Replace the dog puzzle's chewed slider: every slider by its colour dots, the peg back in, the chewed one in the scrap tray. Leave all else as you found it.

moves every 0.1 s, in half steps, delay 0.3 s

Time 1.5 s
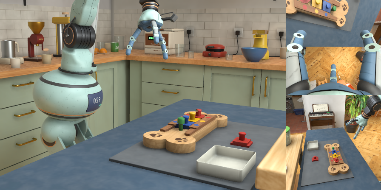C511 R503524580499588453428467439142t500418647i571541647m429541647e450429666

hold
B500499500
B501496499
B502492497
B503488496
B504485495
B505481494
B506477493
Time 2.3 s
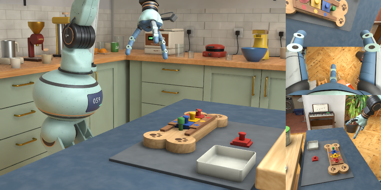C511 R503524578499588453428467439142t500418647i571541647m429541647e450429664

B507474493
B508472492
B508469490
B509467489
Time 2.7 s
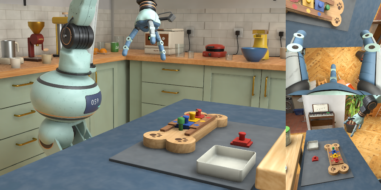C511 R500524571498588453427467440142t500418647i571541647m429541647e448429656

B509465489
B510464489
B510462489
B510462488
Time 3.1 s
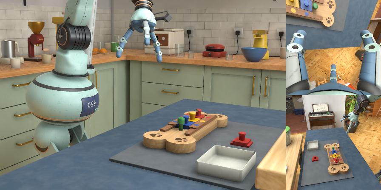C511 R495524553497588453425467442142t500418647i571541647m429541647e446429641

B510462488
B510462488
B510462488
B509463489
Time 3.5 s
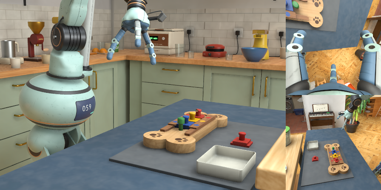C511 R489524534495588453423467445142t500418647i571541647m429541647e442429624

B509464489
B509465489
B509468490
B508470491
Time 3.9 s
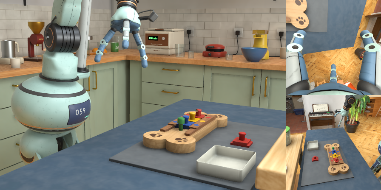C511 R481524515494588454422467448142t500418647i571541647m429541647e438429606

B507473492
B506476493
B505479493
B505483494
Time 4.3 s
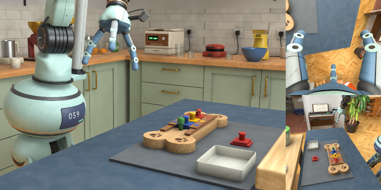C511 R474524498492588454420467450142t500418647i571541647m429541647e434429591

B504487496
B503490497
B502493498
hold
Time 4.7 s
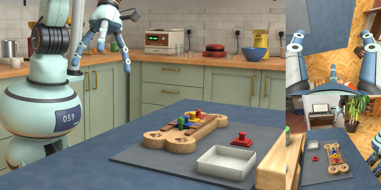C511 R469524488491588454419467452142t500418647i571541647m429541647e431429582

hold
hold
hold
hold
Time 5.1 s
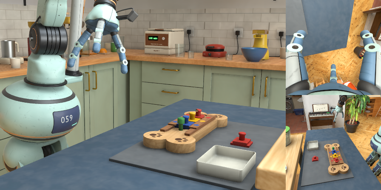C511 R467524484491588454419467452142t500418647i571541647m429541647e430429578

R513510511503504498500t500505500i495497500m505497500
R530520527507506496500t500512500i490494500m510494500
R548530542510510494500i490494500m510494500
R557538554512514493500t500509499i491495499m509495499
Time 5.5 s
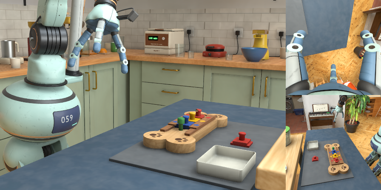C511 R468524485491588454419467452142t500418647i571541647m429541647e430429578

R564542558513514490500t500506500i491495500m509495500
R565544559515514489500t500506500i490495500m510495500
R568546560516516491500t500506500i490494500m510494500
R568544560516516491500t500507500i490494500m510494500
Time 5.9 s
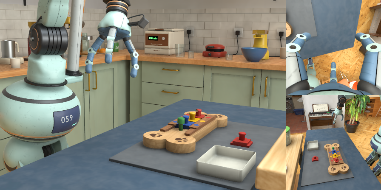C511 R477530493491591460414473457122t500431647i559534647m441534647e434431577

R568544560516516491500t500508500i490494500m510494500
R566544561517516493500t500508500i491495500m509495500
R566544561517516493500t500508500i496498500m504498500
R569544562517516493500t500508500i496498500m504498500
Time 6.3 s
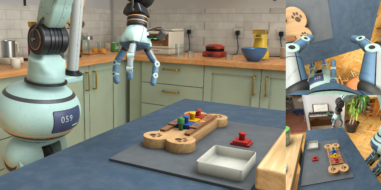C511 R492540507494596471408483465099t500438647i548528647m452528647e441434575

R568544560517516493500t500509500i498499500m502499500
R565544559515516494500t500501500i494496499m506496499
R565544559515516494500t500512498i481489495m519489495
R565544559515516494500t500505499i495497499m505497499
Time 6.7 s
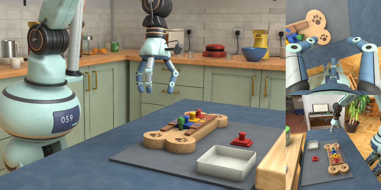C511 R506550520496598483403492475081t500448647i540523647m460523647e450440574

R557546550516514495500t500502500i505503501m495503501
R544546539514512496500
R526540524
R512532512
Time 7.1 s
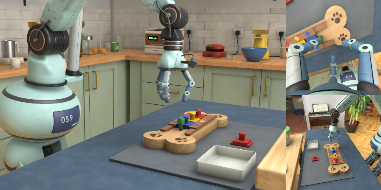C511 R521559534498600494401497487055t500459646i528516644m472516644e460446573

R505522504
R501514502
R500506500
hold
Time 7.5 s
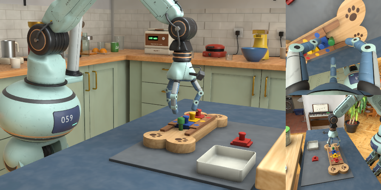C511 R528568540499600500400499492072t500456646i538522647m462522647e467452572

R500502500
hold
R500500500
hold
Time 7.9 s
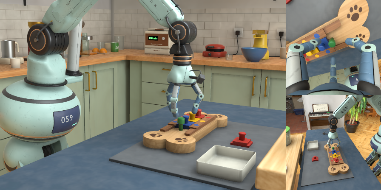C511 R528570540500600500400500492072t500456646i538522647m462522647e467453571

Rt500506500i495497500m505497500
R502500503t500512500i490494500m510494500
R504504507501498497500t500512500i490494500m510494500
R503516505t500512500i489494500m511494500
R501528502t500512500i489494500m511494500
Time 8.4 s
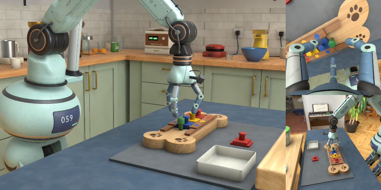C511 R528570540500600500400500492068t500459647i536521647m464521647e467453571

R502534499t500512500i489494500m511494500
R502534499t500512500i489494500m511494500
R500520500t500503499i495497498m505497498
R500508500t500513494i483490491m517490491
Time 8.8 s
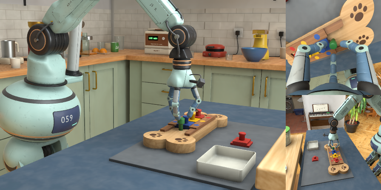C511 R528574541501600501400501491037t500475647i523513647m477513647e469455571

Rt500523487i472484480m528484480
R500500500t500530481i465480471m535480471
hold
Rm533480472
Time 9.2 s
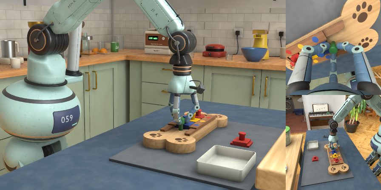C511 R528578541501600501400501491019t500483645i515509645m485509645e470457570

R500496500
R500494500i467480472
R500486500
R500478500
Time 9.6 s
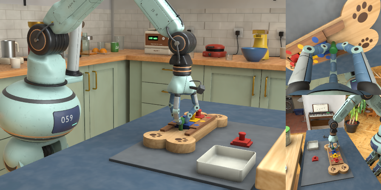C511 R528578541501600501400501491017t500484645i514509645m486508645e470457570

R498474501
R498472501
R500466500
R500468500
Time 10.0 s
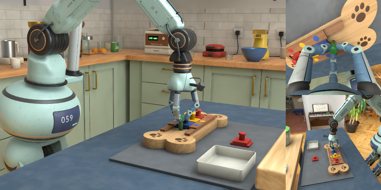C511 R529576541501600501400501491017t500484645i514509645m486508645e470456570

R500480500
R500488500
R500496500
hold
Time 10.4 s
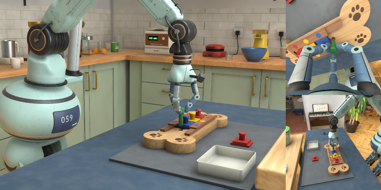C511 R528569541501600501400501491017t500484645i514509645m486508645e467453572

hold
hold
R526498508
R553494515
R579496523498500501500
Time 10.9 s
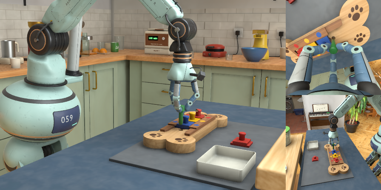C511 R528568541501600501400501491017t500484645i514509645m486508645e467452572

R593500529
R600500532498500501500
R600504532497500499500
R590518526497500499500
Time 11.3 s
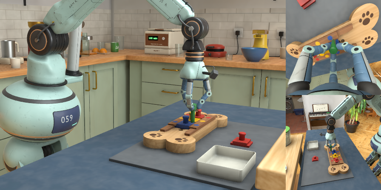C511 R541567544500600500400500491017t500484645i514509645m486508645e472457573

R570536521i468479473
R542552512
R514560504
R502548499
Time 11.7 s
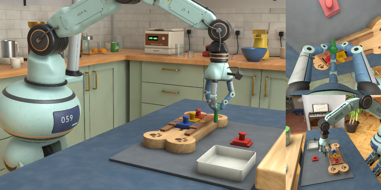C511 R561570550499600498400499491017t500484645i514509645m486508645e484472576

R499528498
R500514500
hold
hold
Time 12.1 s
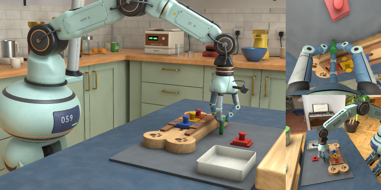C511 R565581552500600498400499491017t500484645i514508645m486508645e489482576

R500502500t500522487i475483481m526485481
R500500500t500508496i490494495m510494495
Rt500499500i501500500m499500500
Rt500497500i502501500m498501500
Rt500496500i504502500m496502500
R497496499t500482501i516509501m484509501
R495474499t500480501i518510501m482510501
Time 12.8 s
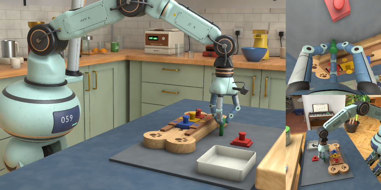C511 R565581552500600498400500491019t500483645i515509645m485509645e489482576

R487454498499500498500t500486501i513507501m487508501
R468452498501500490500
R447460496504500479500m499501500
R424476496506498471500
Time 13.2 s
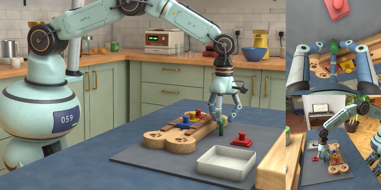C511 R564579551500600498400500491048t500467646i527516646m473516646e488481576

R406492495506498466500
R404500494506500466500
R408502494505500469500
R427502494505500476500
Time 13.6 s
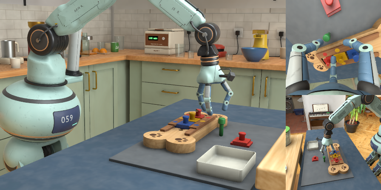C511 R554571551514599500401514491060t500462647i532519646m467519646e476461576

R451502496503500485500
R477502497
R493502500
hold
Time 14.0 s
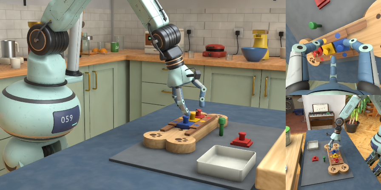C511 R536570550537593504407537492060t500462647i532519646m467519646e462447574

hold
hold
hold
hold
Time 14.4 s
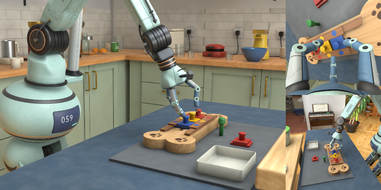C511 R533570549540592504409540492060t500462647i532519646m467519646e460446574

hold
hold
hold
hold
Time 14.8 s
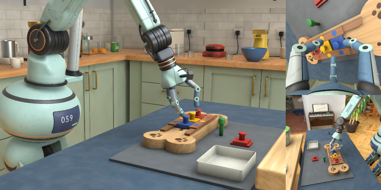C511 R533571549539592504409540492060t500462647i532519646m467519646e460446574

hold
R501516502t500507500i494497500m506497500
R503530505t500512500i490494500m510494500
R503536505t500512500i490494500m510494500
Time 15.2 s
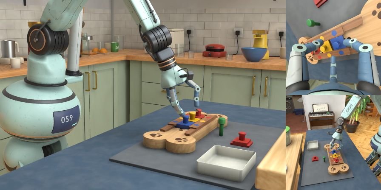C511 R533571549539592504409540492060t500462647i532519646m467519646e460446574

R501532502t500512500i490494500m510494500
R500520500t500512500i490494500m510494500
R500506500t500511500i490494500m510494500
Rt500505500i495497500m506496500
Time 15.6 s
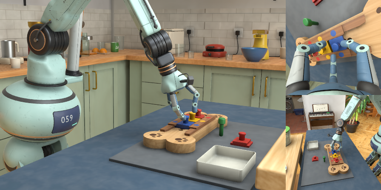C511 R533576550539592504409539492041t500473647i525514647m475514647e463448573

Rt500501500i500500499m505497500
Rt500504498i495497497m503498498
R499502498t500510496i488493494m509495495
R493500488t500511495i486492494m510494494
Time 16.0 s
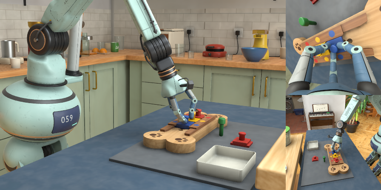C511 R533578550539592504409540492019t500483647i516509648m485508647e464450572

R485500474
R476500459t500511494i486492493m511495494
R469500447t500513494i485492492m513494493
R467500443t500514493i484491491m514493492
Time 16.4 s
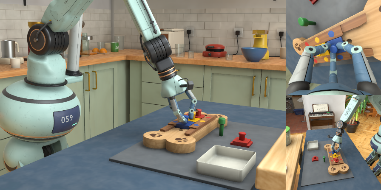C511 R533578549539592504409540492016t500484647i515508646m487507646e464450571

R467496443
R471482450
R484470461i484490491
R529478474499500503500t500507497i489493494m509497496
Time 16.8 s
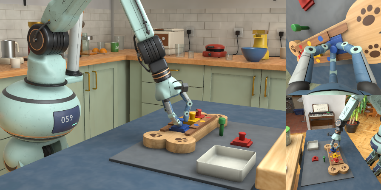C511 R527579539539592504409540492015t500485647i515508646m488506646e461450566

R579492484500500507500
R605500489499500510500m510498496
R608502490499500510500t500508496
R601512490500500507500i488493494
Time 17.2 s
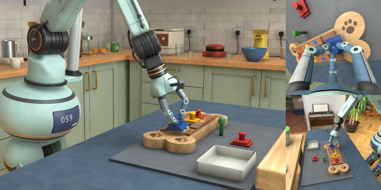C511 R526574530539592504408539492014t500487646i515508646m488506645e459450564

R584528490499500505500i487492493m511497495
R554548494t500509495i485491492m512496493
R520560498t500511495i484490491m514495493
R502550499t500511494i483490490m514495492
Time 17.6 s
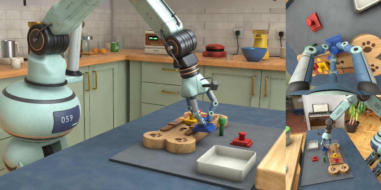C511 R548575528532595504406532491014t500486646i515508646m488506646e470462563

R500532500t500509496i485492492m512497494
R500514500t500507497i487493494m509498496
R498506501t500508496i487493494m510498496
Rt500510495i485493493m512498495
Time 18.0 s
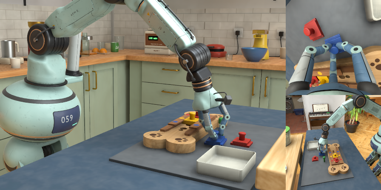C511 R555586527530595504405531491013t500487646i515508646m488506645e477473561

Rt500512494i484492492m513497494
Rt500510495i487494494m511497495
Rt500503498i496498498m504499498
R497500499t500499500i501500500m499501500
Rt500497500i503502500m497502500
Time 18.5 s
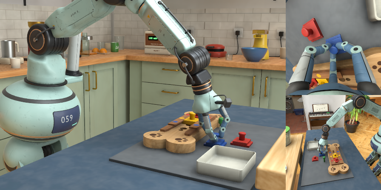C511 R555587527531595503405531491014t500486646i515508646m488506645e477474561

R500498500t500495500i504503500m496503500
R499480503t500481500i515509500m484510501
R497456506t500479500i516510500m481512501
R491438519t500484500m485509501
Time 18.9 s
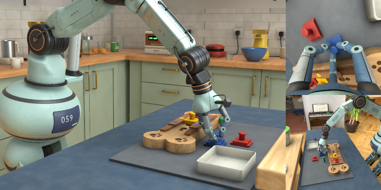C511 R555587527531595504405531491018t500484647i517508646m486506645e477473561

R485432537i506504500
R476444558501500497500m498502500
R467466575502500492500
R462484585502500492500
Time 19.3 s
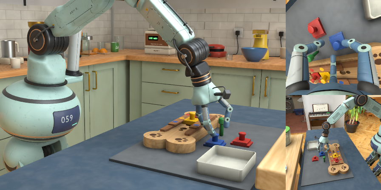C511 R554579529531595503405531491056t500464647i531517646m470517646e475467563

R463494587501500495500
R465500583501500495500
R467502575501500495500
R475502556502500496500
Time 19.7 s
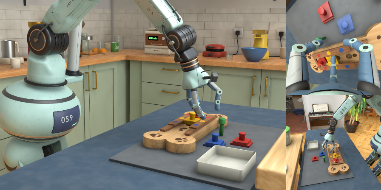C511 R547571544535593504407536491060t500462647i533518646m468519646e468454571

R485500537501500497500
R491500517
hold
hold
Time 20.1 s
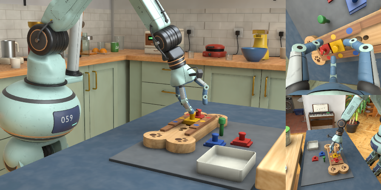C511 R541571560539592504409540492060t500462647i533519646m468519646e464447578

hold
R503514501t500512500i490495500m510494500
R503528501
R502534499t500512500i490494500m510494500
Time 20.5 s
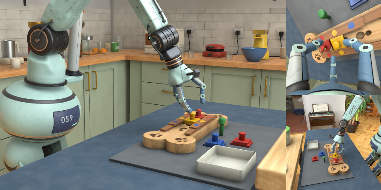C511 R540571562540592504409540492060t500462647i533519646m468519646e463446579

R500532500t500513500i490494500m510494500
R500520500t500512500i490494500m510494500
R500508500t500508500i490494500m510494500
Rt500506500i495498500m505497500
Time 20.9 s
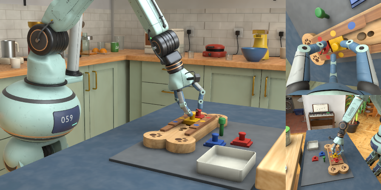C511 R540575562540592504409540492039t500473647i524514646m476514646e466449578

Rt500502499i498499499m501500499
Rt500507497i493496496m506497497
R499500498t500511494i487492492m512493493
R491500484t500514493i483490490m516491491
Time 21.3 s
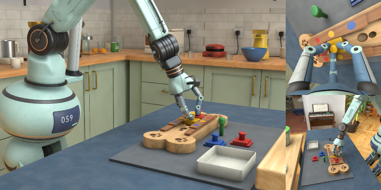C511 R540578562540592504409540492019t500483648i516509648m486508647e467450578

R481500467
R469498447m513492492
R462498434t500511495i487492493m511494494
R458498428t500509496i489494495m508495496
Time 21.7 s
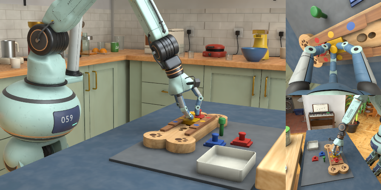C511 R540578561540592504409540492015t500485647i515508646m487507646e467450577

R458498428m509495495
R458500428
R460498431i489493494
R468482445
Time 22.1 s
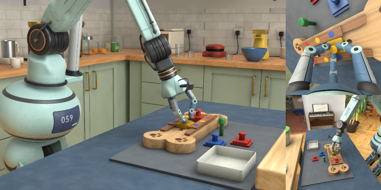C511 R532578548540592504409540492015t500485647i515508646m487507646e463450571

R480468463
R514462496499500503500
R550464526
R577478545500500504500
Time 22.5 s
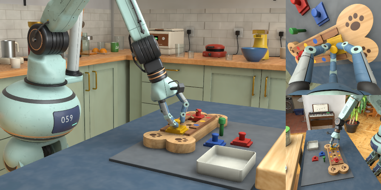C511 R524577533540592504409540492015t500485647i515509646m487507646e459450564

R590494551500500504500
R594500554499500503500
R592498555499500503500
R593498557499500503500i490492494
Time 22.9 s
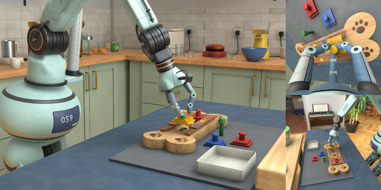C511 R530570535539592504408539492015t500485647i515509646m487507646e460448568

R593500557500500504500
R592500555
R591500553499502503500
R592500555499500503500
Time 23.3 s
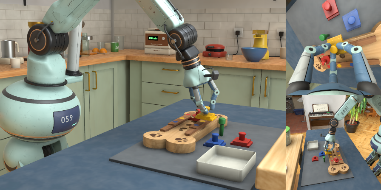C511 R553570548535594504407535491015t500485647i515509646m487507646e470455573

R589506552499500503500
R567532539t500510495i489492494
R546556527500500500500t500509495
R522566515t500511495i488491493m510495495
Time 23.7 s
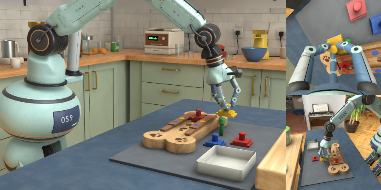C511 R573570560532595504406532491015t500485647i515508646m488507646e481466579

R506564503t500512494i486490492m511494494
R499546498t500510495i488491493m510494495
R499530498t500509496i490492494m508495496
hold
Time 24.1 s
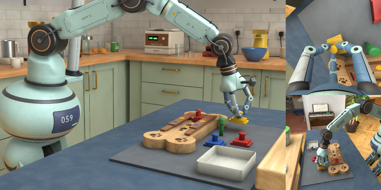C511 R584580567530595503405530491015t500485646i515508646m488507646e490480582

R500504500
Ri489493494m509495495
Rt500510495i488492494m510495495
Rt500508496i490494495m508496496
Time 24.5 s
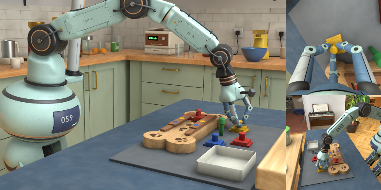C511 R584587566531595503405531491015t500485646i515508646m487507646e491484581

R500500500t500503499i497498499m503499499
Rt500499500i501500500m499501500
R500500500t500497500i503501500m497502500
R500496500t500495500i504502500m496502500
R500478500t500481500i515509500m484509500
R496458500t500479500i517511500m482510500
R479440503t500484500i513508500m486509500
R460432507t500494500i506504500
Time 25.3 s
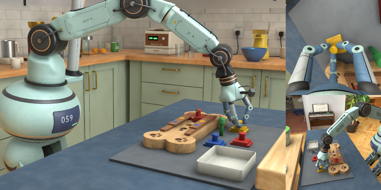C511 R584587567531595503405531491021t500482646i518509646m485508646e491483581

R438442513502500496500
R420464517502500492500
R411484518500500493500
R407496520501500495500
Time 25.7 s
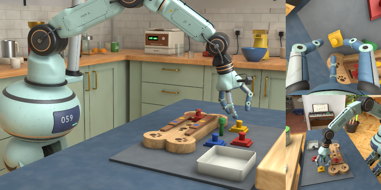C511 R579575567531595503405531491059t500462647i533518646m468518646e486472582

R413500518501500495500
R421500516501500495500
R440502512501500497500
R461502509
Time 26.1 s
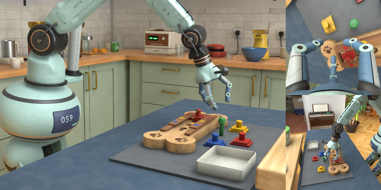C511 R561570571537593504408537491060t500462647i533519646m468519646e474455584

R481502504500500500500
hold
hold
hold
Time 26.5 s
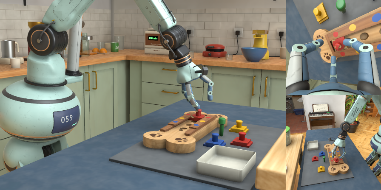C511 R548570574540592504409540492060t500462647i533519646m468519646e467447585

R499514498t500512500i490495500m509494500
R498528497
R498536497t500512500i490495500m510494500
R499534498t500513500i490494500m510494500
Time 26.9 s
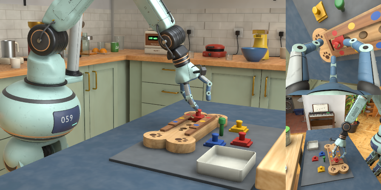C511 R547570574540592504409540492060t500462647i533519646m468519646e466447585

R500522500t500512500i490494500m510495500
R500508500t500506500i490494500m510494500
Rt500501499i499499499m501500499
Rt500504497i497498497m503498497
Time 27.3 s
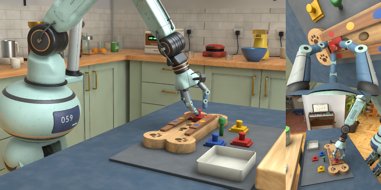C511 R547577574540592504409540492033t500477647i522513646m478512646e470451583

Rt500510494i491495493m508495494
R499500498t500512494i488494493m511493493
R493498488i490494494m510494494
R482496473t500512495i489493495m511493495
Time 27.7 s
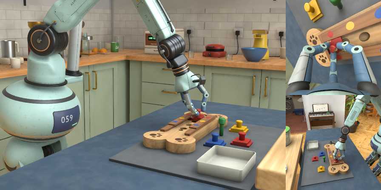C511 R547578574540592504409540492021t500481647i516509646m485509645e471451583

R472498456
R466498441
R462498434
R460498431
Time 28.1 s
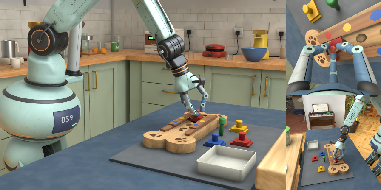C511 R546579571540592504409540492017t500483646i514508644m487508644e470451582

R460498431
R460500431
R460500431
R461500433i489493494m510492493
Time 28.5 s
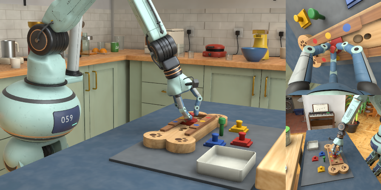C511 R538578558540591505409540492016t500484646i514508645m487508645e466450575

R461500433
R463496436
R464482438
R471470438
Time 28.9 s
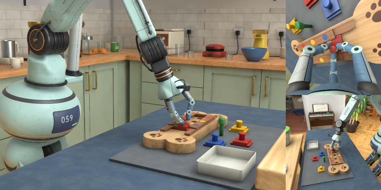C511 R529579543540591505409541492016t500484646i514508645m487508645e462450568

R505478437498500501500
R541492432497500502500
R561500430498500504500
R566500427497500502500
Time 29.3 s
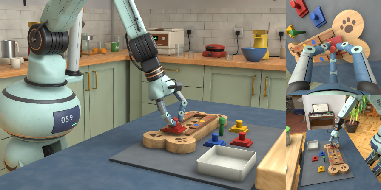C511 R522575529540591505409541492016t500484646i514508645m487507644e457449562

R565500425497500502500
R565500425497500502500i490492494m510494494
R567500424496502500500
R565500425496502500500
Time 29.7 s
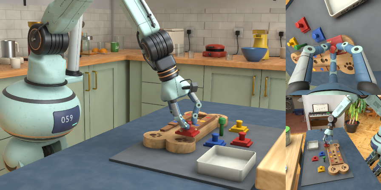C511 R533574513538592503408539491016t500484646i514508645m487507644e462458556

R565498425496500500500
R561500430
R546508448496500498500
R533512465
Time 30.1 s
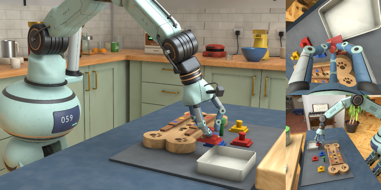C511 R547574497536593501407536490016t500484646i514508645m487507644e468474548

R518506483
R506502494
hold
hold
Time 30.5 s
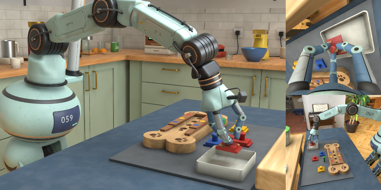C511 R557576485536593500407536490016t500484646i514508645m487507644e473493543

R500518500
R500536500
R500542500
R502536499
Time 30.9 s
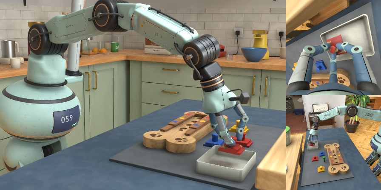C511 R557576484537593499408537490016t500484646i514508645m487507644e473495542

R500528500
R500520500
R500508500
hold
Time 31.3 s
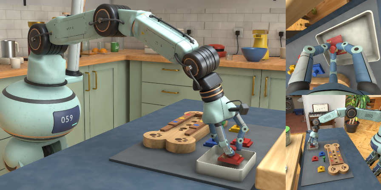C511 R557584484537593499408537490016t500484646i514508645m487507644e474499542

hold
Rt500509496i493494496m507495496
R500500500t500503499i498498499m503498499
Rt500499500i501501500m499501500
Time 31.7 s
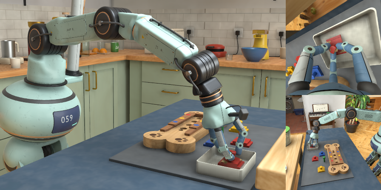C511 R557587484537593499408537490016t500484646i515508645m487507644e474501541

R500496500t500497500i502502500m497502500
R502476503t500495500i504502500m496503500
R505456513t500481500i516509501m483510502
R516454544502500499500t500481500i517510501m482510502
R529466573503500498500t500486500i512508501m486508502
R537482592503502498500
R538494596502502496500
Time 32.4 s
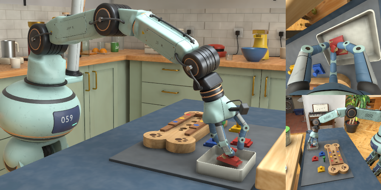C511 R558582485537593499408537490030t500476646i520511645m481511644e474497543

R539500598504500495500
R539498595504500495500i501500500
R539500595504500495500
R535502588505500497500
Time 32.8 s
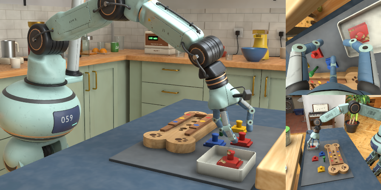C511 R565577504539592501408539491059t500462646i532519646m468518646e477485552

R526506564
R514508536502500499500
R506510518
R503506510
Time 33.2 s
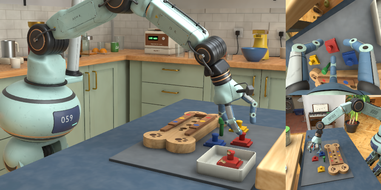C511 R574577524542591503410542493059t500462647i533519646m468519646e481480561

hold
R501502502
hold
hold
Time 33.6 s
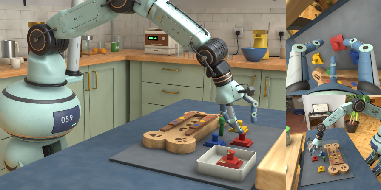C511 R576579529542591504410542493059t500462647i533519646m468519646e482480563

hold
R501514502t500512500i490494500m510494500
R501528502499498498500
R503534501t500512500i490494500m510494500
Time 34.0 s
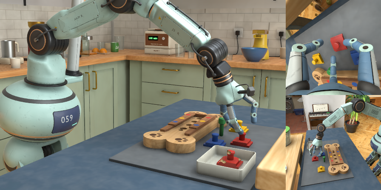C511 R576579530542591504410542493059t500462647i533519646m468519646e482480563

R501532502t500512500i490494500m511494500
R501520502t500512500i490494500m510494500
R500508500t500510500i490494500m510494500
Rt500504499i495498498m505497498
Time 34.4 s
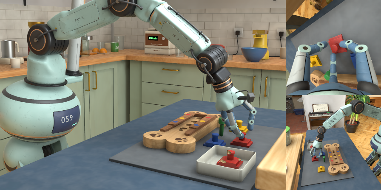C511 R576584530543590504410543492038t500474647i524514646m476513647e483483563

Rt500507497i490495495m510495495
Rt500511494i485492491m515492491
R500496500t500512494i485491491m515492491
R496476500t500510494
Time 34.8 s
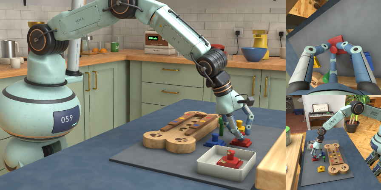C511 R576587530543590504410543492018t500484647i515509647m485508647e484484562

R489452502
R464438502502500503500i485492492
R436444505502500508500
R411464506503500512500
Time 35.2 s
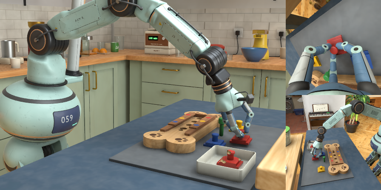C511 R576583530543590504410543492014t500486645i515508646m487507645e483483563

R398486509504500514500
R397498510504498514500
R394500509504498514500
R394500509504500514500
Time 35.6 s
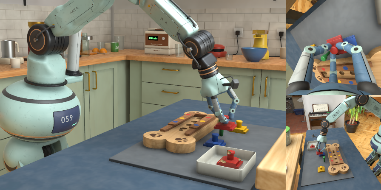C511 R560574531538592505408538493014t500486645i515508646m487507645e476468564

R397500507502500515500
R412502508503500512500
R433502504502500511500
R463506503
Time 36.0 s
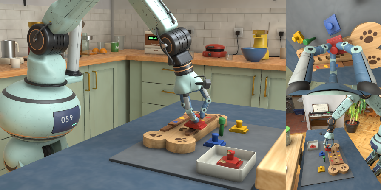C511 R538573533529595507405530493014t500486645i515508646m487507645e467456565

R488510500
R499508498
R502504499t500509496m514494493
hold
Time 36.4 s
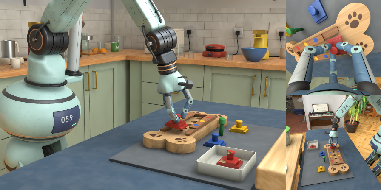C511 R525574535524597508403524493014t500486645i515508646m487507645e461451566

hold
hold
R502504503498498501500
R506508506497496502500
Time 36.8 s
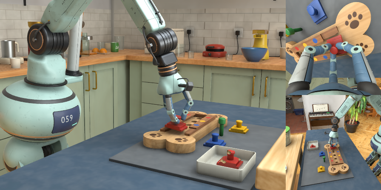C511 R526575534523597508403524493014t500486645i515508646m487507646e462452565

R505512504497498502500
R503514501
R503510498
R505504497498500497500
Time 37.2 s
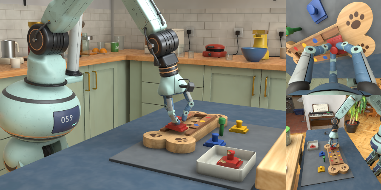C511 R526576535522597507403523491014t500486645i515508646m487507646e463452566

R503506501494500490500
R499512505490500483500
R499510510492500486500
R505506513m515494492
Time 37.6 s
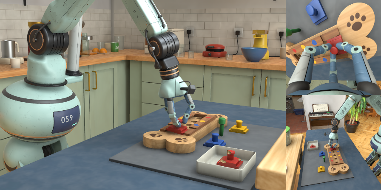C511 R527578535524597505403524491014t500487645i514508646m487507646e464453565

R511504523
R515504530
R514504524
R509504516
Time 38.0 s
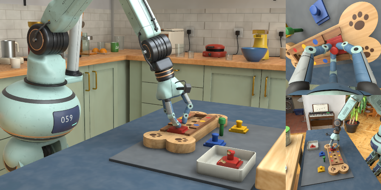C511 R527579537531595501405531490014t500487645i515508646m487507645e463451567

hold
hold
Ri484493491
hold
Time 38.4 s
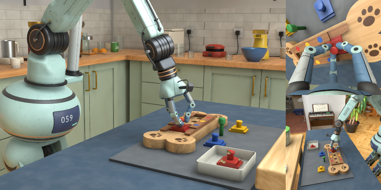C511 R529579541531595501405531490014t500487645i515507646m487507645e464451569

R503504505
R515504526
R529504553
R538502568
R542502575
R543502577
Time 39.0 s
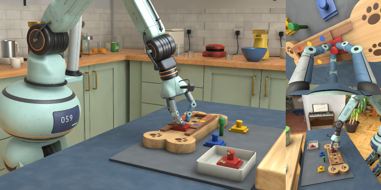C511 R531579545531595501405531490014t500487645i515508645m487507645e464451570

R543502577
R542502575
R539502570
R531502556i483494491m514496493
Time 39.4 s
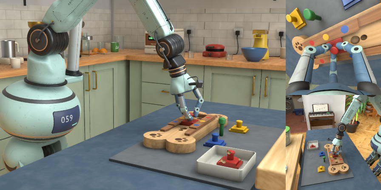C511 R540579560531595501405531490014t500487645i515508645m488507645e468452577

R520502537
R509502520
hold
hold
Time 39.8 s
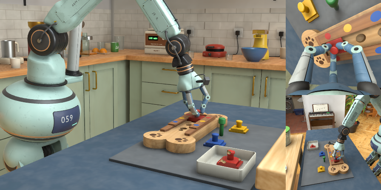C511 R547579573531595501405531490014t500487645i515508645m488507645e472453584

hold
R498500501t500504498i491497496m507498497
Rt500501500i499500500m501500500
Rt500498500i502501500m498501500
R501496502t500496500i503502500m496502500
R508476498t500488500i508506500m490506500
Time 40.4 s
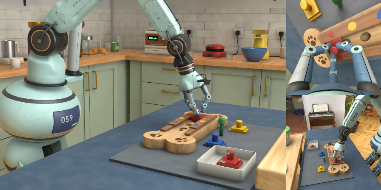C511 R548579574531595501405531490014t500487645i515508645m488507645e473453585

R522458494t500477501i518512500m481511501
R553464488501500495500t500481501i517511500m482510501
R584482481503500489500i509506501m489506501
R601496475505498488500i502501500
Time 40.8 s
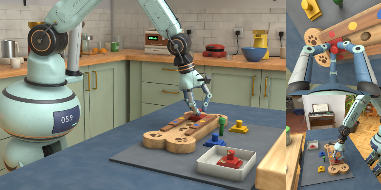C511 R549577575531595501405531490025t500481645i520510646m483510646e472453585

R603500474505498488500
R593508476503500489500
R579516481503500489500
R551530489
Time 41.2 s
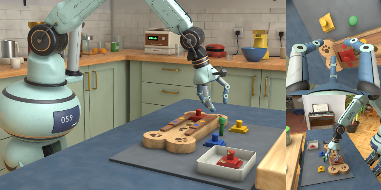C511 R565572571536593503407536490060t500463647i534520647m467519647e477458584

R525538495
R508526498
R502510499
hold
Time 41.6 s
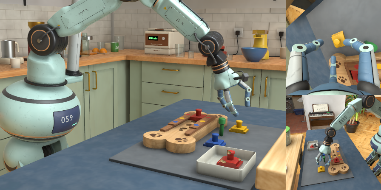C511 R582576567542591505410542491060t500462647i533519646m467519647e485471581

hold
R503516501t500512500i490494500m511494500
R503530501
R502536499t500512500i490494500m511494500
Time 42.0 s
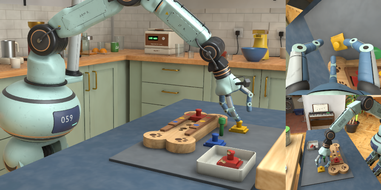C511 R583579566542590505410543491060t500462647i533519646m467519647e486473581

R502532499t500512500i490494500m511494500
R500522500t500512500i490494500m511494500
Rt500508500i490494500m509495500
R498502501t500505500i496498500
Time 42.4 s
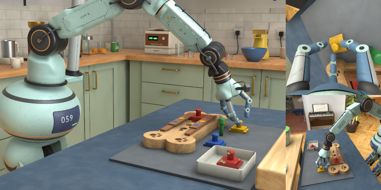C511 R583584566542590505410543491038t500474647i524514646m477513647e488477580

Rt500501500m502499499
Rt500506497i493497496m508496495
R500496500t500511494i487493492m513492492
R499476498t500513493i483491490m517490490
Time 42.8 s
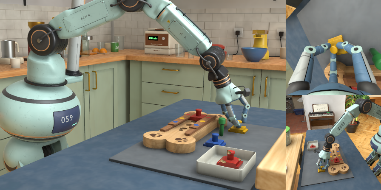C511 R583587566542590505410543491018t500484647i516509647m486508648e488478580

R495450496m516491491
R480428489
R463418480
R439434466501500506500m516492491
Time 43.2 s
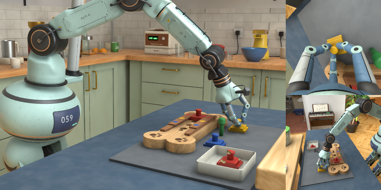C511 R583585566542590505410543491014t500487646i515508646m487507646e488477580

R420460454502500511500
R411482448503500512500
R408494445503500512500
R406500446503500512500
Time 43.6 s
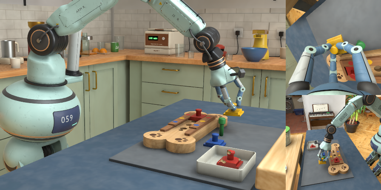C511 R575570562541591505410542491014t500487646i515508646m487507646e480464579

R407500448500500512500
R406500446500500512500
R406502446502502511500
R412504449503502512500
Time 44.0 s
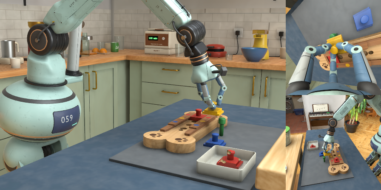C511 R555567551534594507406534492014t500487646i515508646m487507646e470455574

R420508454503500512500
R444526468
R468542481
R486536492
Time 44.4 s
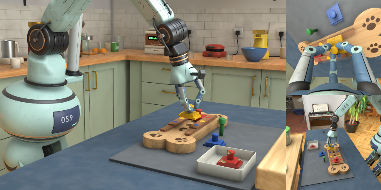C511 R534567540527596508404527493014t500487646i515508646m487507646e462450569

R496520498m516493491
R500508500
R500504500
R500502500
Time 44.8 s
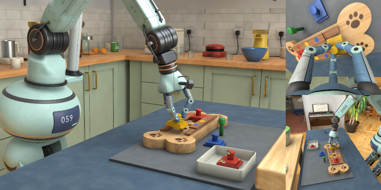C511 R526574535524597509403524493014t500487646i515508646m487507646e461451565

hold
hold
R501510502499500503500
R505518504
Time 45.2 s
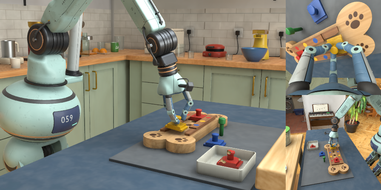C511 R526575535524597509403524493014t500487645i515508646m488507646e462452565

R508514502
R508506498499500498500
R503508501494500490500
R496512505489500481500
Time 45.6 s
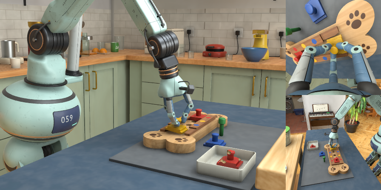C511 R526578535522597508403523493014t500487645i515508646m488507646e463453565

R499510510492500486500t500509496m517493491
R505506513
R511506523
R515506530
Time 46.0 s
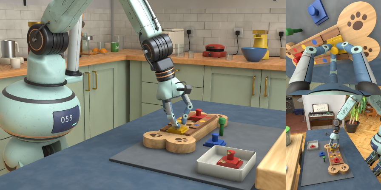C511 R526579536531595503405531491014t500488645i515508646m488507646e463452565

R513504527
R509504516
R504504507
hold
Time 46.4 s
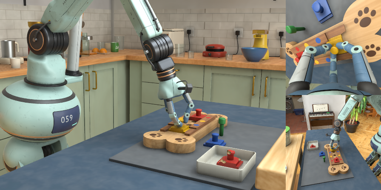C511 R529579540531595503405531491013t500487646i515508646m488507646e463452567

hold
R513504522
R524504544
R532504558
R535504563i483493491m516494492
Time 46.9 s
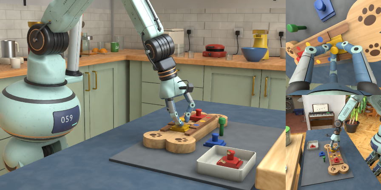C511 R529579541531595503405531491014t500487646i515508646m488507646e464451568

R535504563
R533504560
R525504546
R516504532
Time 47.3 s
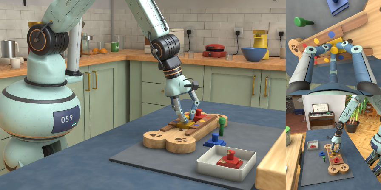C511 R535579552531595503405531491014t500487646i516508646m488507646e467452574

R510502517
R504504507
hold
hold
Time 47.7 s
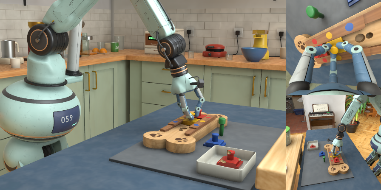C511 R541579561531595503405531491014t500487646i516508646m488507646e469452578

R501502502t500505498i490497496m508497496
R501500502t500501500i499500500m501500500
Rt500498500i502501500m498501500
R500498500t500496500i503502500m497502500
R501480497t500488500i509505500m490506500
R505460488499500498500t500477500i520513500m479512500
R513456462500500496500i517511500
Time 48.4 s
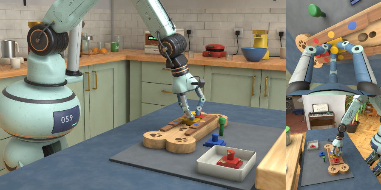C511 R541579562531595503405531491018t500485646i518509646m487508646e469452579

R523466436501500495500t500488500i508506500m488506500
R530484417500500493500m496502500
R534496411500500493500i498499500
R534500408502500492500
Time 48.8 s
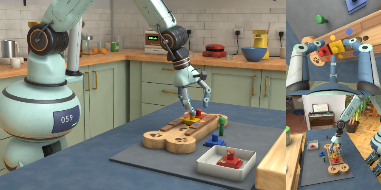C511 R543571557533594503406533491059t500464646i534519647m469518646e467449578

R532504412501500490500
R526516427499500491500
R519530445
R512540470501500497500
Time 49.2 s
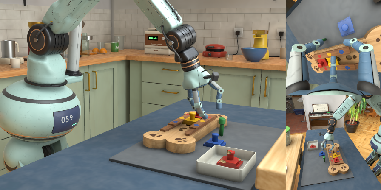C511 R550570537538592504408538491061t500462646i533519647m467519646e468455569

R506540487
R501524497499500498500
R500506500
hold
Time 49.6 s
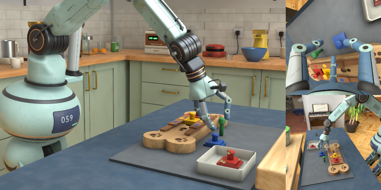C511 R554576528541591505409541491060t500462646i533519647m467519646e472464562

hold
R500516500500508500500t500505500i495497500m505497500
R499530498500514500500t500512500i490494500m510494500
R500536500500512500500i490494500m510494500
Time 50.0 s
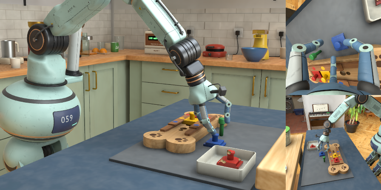C511 R554579527541591505410542491060t500462646i533519647m467519646e472466561

R500532500t500512500i490494500m510494500
R500522500500502500500t500512500i490494500m510494500
Rt500512500i490494500m510494500
Rt500501499i498499499m502499499
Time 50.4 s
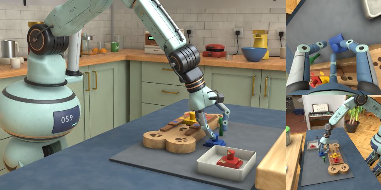C511 R554585527542591502409542498040t500473646i524514647m476514647e474468561

R500500500t500504498i493496497m507496497
Rt500509496i487493494m512493494
R500496500t500512496i486492493m514492493
R497480499i487493494
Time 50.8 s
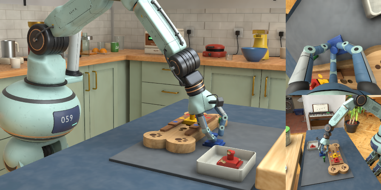C511 R554587527542591501409542498021t500483646i516509646m484509646e475470560

R492460502i487493493m513493493
R478442506m514493493
R462436511500500504500i486493493
R440452517503502512500
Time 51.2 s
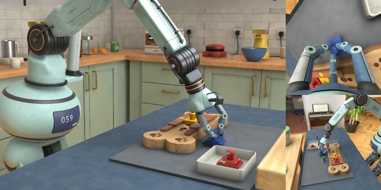C511 R554584527542591501409542498015t500486645i514508646m486508645e474469561

R424472521505504520500t500510495i484492492m516492492
R418488522506502522500
R417498521505502520500
R431508517505502516500i484492491
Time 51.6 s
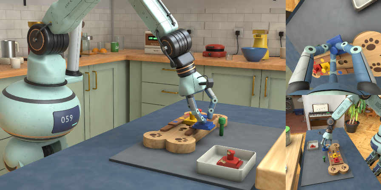C511 R544573530537593502407537500015t500486646i514508646m486507645e467457564

R453516511504502511500
R476516507
R494514501
R500508500
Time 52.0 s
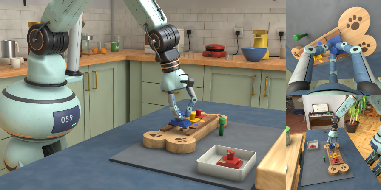C511 R528573534525597505403525502014t500486645i514507646m486507646e462451567

R500504500
hold
hold
hold
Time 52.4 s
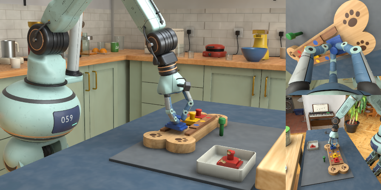C511 R526575535523597505403523503014t500486645i514507646m486507646e462451566

R503502501497498502500
R505504501494496501500i484493491m516493491
R503510501
R500514500
R502510496
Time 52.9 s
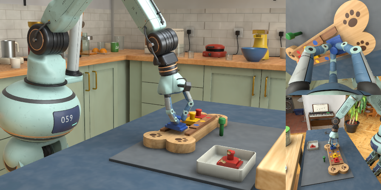C511 R526576535522597504403522501014t500486645i514507646m486507646e462451566

R507504496499500498500
R503506501494500490500
R497512506489500481500
R499510510492500486500
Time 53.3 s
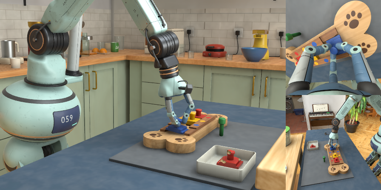C511 R527578534523597503403523500014t500486645i514508646m486507646e464453566

R504506514
R511504523
R515502530
R513502527m516494492
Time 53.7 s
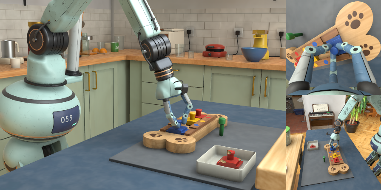C511 R527579536531595498405531499014t500487645i514508646m486508645e462451567

R506504515
hold
hold
R511502523
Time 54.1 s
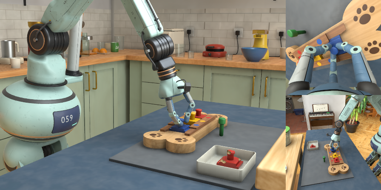C511 R529579541531595498405531499014t500487645i514508646m486508645e464451569

R523502542
R525502546
R518502536
R509502520i483494491
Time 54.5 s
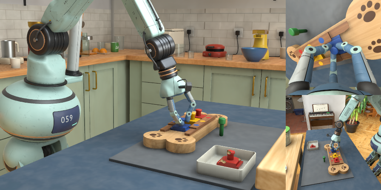C511 R531579544531595498405531499014t500487645i514508646m487508645e464451570

hold
hold
hold
Rt500504498i491497496m509497496
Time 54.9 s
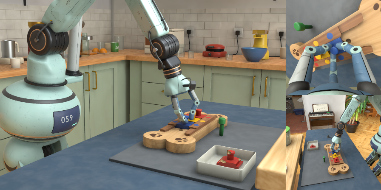C511 R534579549531595498405531499014t500487645i514508646m487508645e466451574

R498500501t500499500i499500500m501500500
Rt500498500i502501500m498501500
R501496502t500496500i503502500m496502500
R505480501t500489500i508505500m491506500
R514464501t500478501i519511500m480512500
R534466503501498509500
R558478503501494518500i510506500m490506501
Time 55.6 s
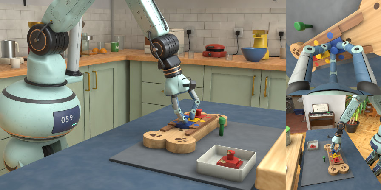C511 R534578550531595498405531499021t500483645i517510646m484509646e466451574

R578490503501494525500
R591496505500494528500m500499500
R593500504500492528500
R586502505501492525500
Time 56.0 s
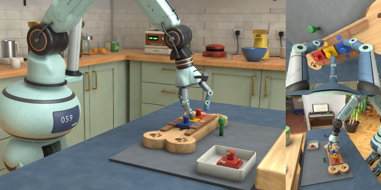C511 R543572550523597499403523496060t500463646i533519647m467520646e468451576

R562504503500494516500
R538506501499498510500
R517504502
hold
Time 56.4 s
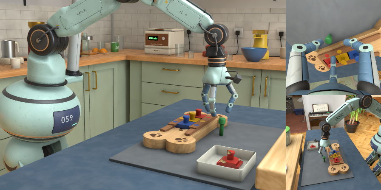C511 R561572551503600501400503491060t500462646i533519647m467519646e483471576

hold
hold
R500514500t500511500i490494500m510495500
R501528502
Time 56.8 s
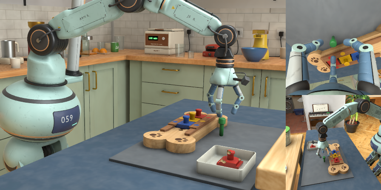C511 R565573551500600500400500491060t500462646i533519647m467519646e487479576

R501534502t500512500i489494500m510495500
R502530499t500512500i489494500m510494500
R500520500t500511500i489494500m510494500
R500508500t500505500i493496500m509494500
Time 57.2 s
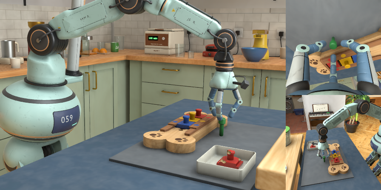C511 R565577552500600500400500491042t500472646i525514647m475515646e488480576

Rt500505500i495497499m504498500
R500500500t500505498i493496496m506497497
Rt500517491i478488486m520489487
R500496500t500526483i467481474m532482475
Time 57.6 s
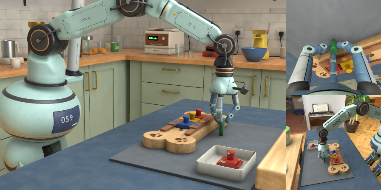C511 R565581552500600500400500491021t500482647i516509647m483509647e489482576

R497476499
R489454497t500526483i467481473m532481474
R466442490t500526483i466480471m534480472
R441444482t500527483i465479470m535480471
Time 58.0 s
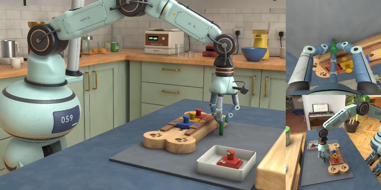C511 R565580551500600500400500491017t500485645i514509646m485509646e489482576

R419462476t500527482
R405484472
R401496470
R403502469
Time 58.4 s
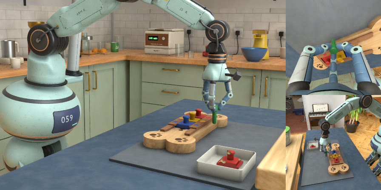C511 R555568549501600500400501491017t500485645i514509646m485509646e483470575

R419508476
R442514483
R469516490
R491512496
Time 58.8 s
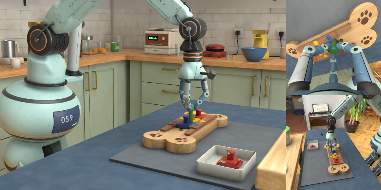C511 R534568543501600500400501491017t500485645i514509646m485509646e471456573

R500508500
hold
R500502500
hold
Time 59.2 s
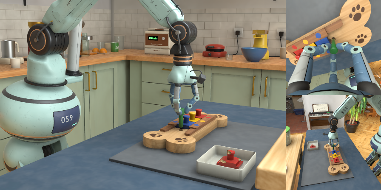C511 R529571541500600500400500491017t500485645i514509646m485509646e468453572

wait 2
R500502500501500502500
R502506499502500503500
R502510499503500505500
R502512499
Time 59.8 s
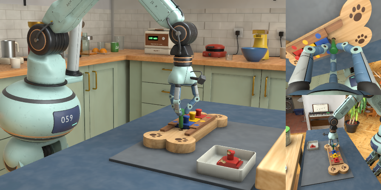C511 R529571541500600500400500491017t500485645i514509646m485509646e468454572

R502512499
R500512500
R498512501
R498514501
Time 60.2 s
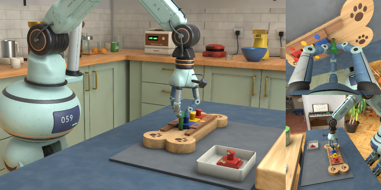C511 R529573541497600502400497491017t500485645i514509646m485509646e470456571

R500514500t500526483i466478470m535480470
R500516500
R500516500
R500516500
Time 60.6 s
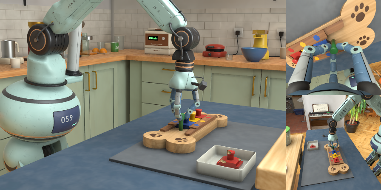C511 R529575541497600502400498491016t500486645i514509646m485509646e470457570

R500516500
R498516501t500527482i465478469m535480469
R498516501
R498518501
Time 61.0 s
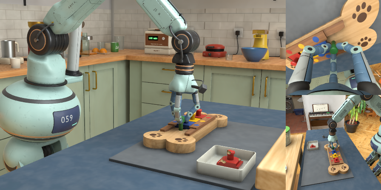C511 R529577541497600502400498491016t500485645i514508646m485509645e471458570

R498522501
R498526501t500528482i464479469m534480471
R502502499500500500500
R500500500501500502500
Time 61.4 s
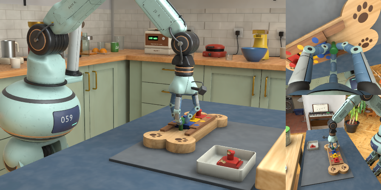C511 R529579541498600501400498491016t500485645i514508645m486509645e472459570

R500504500
hold
hold
hold
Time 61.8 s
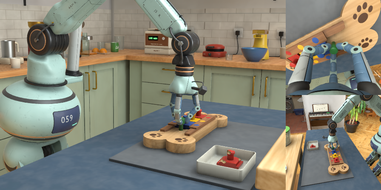C511 R529578541497600502400498491016t500485645i514508645m485509645e472459570

R498502501t500526484i467481473m532481475
Rt500512494i483490491m516491491
R498500501t500499500i500500501m500500501
Rt500498500i502501500m498501500
Rt500496500i503502500m497502500
R498500501t500487500i512507499m489507500
R500482500t500475500i521512499m480512500
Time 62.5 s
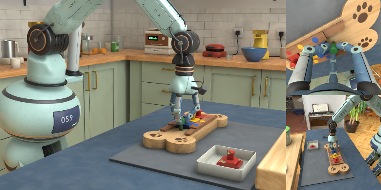C511 R529578541497600502400498491020t500483646i515509647m484509646e472459570

R500460500t500481501i517510500m484509501
R495442496499500498500i510505501
R489436493497500495500
R482440490492500486500
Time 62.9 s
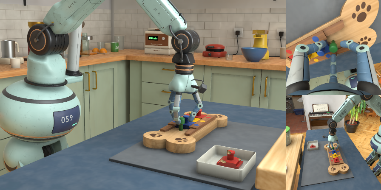C511 R529576541497600502400497491053t500465646i529517646m471517646e471458570

R476450486485500479500
R469454483482500473500i499500500
R467452483481500472500
R466450481481500472500
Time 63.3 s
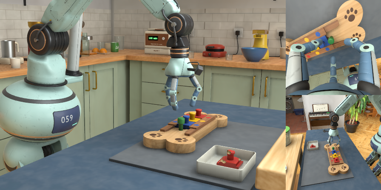C511 R526563539505600497401504491065t500460646i535520647m465520647e464449573

R467452480482500473500
R471458482484500477500
R475464485486500480500
R482474490489500485500
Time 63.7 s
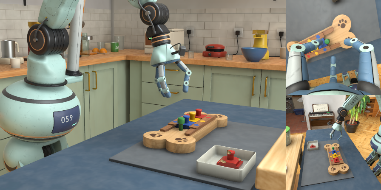C511 R520552534526595483404524489065t500460647i535520647m465520647e449437579

R489484493492500491500
hold
hold
hold
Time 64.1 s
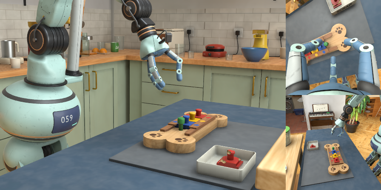C511 R515545531538589474408536486065t500460647i535520647m465520647e439431583

R500500500
hold
hold
hold
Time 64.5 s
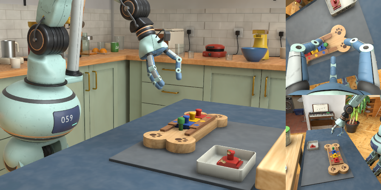C511 R515545531539588474408536486065t500460647i535520647m465520647e438430584

hold
hold
hold
hold
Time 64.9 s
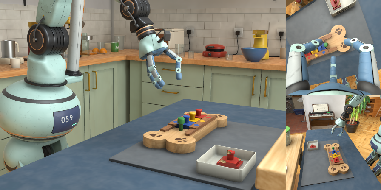C511 R515545531539588474408536486065t500460647i535520647m465520647e438430584

hold
hold
hold
hold
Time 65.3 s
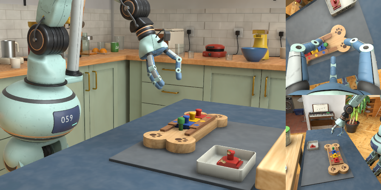C511 R515545531539588474408536486065t500460647i535520647m465520647e438430584

done
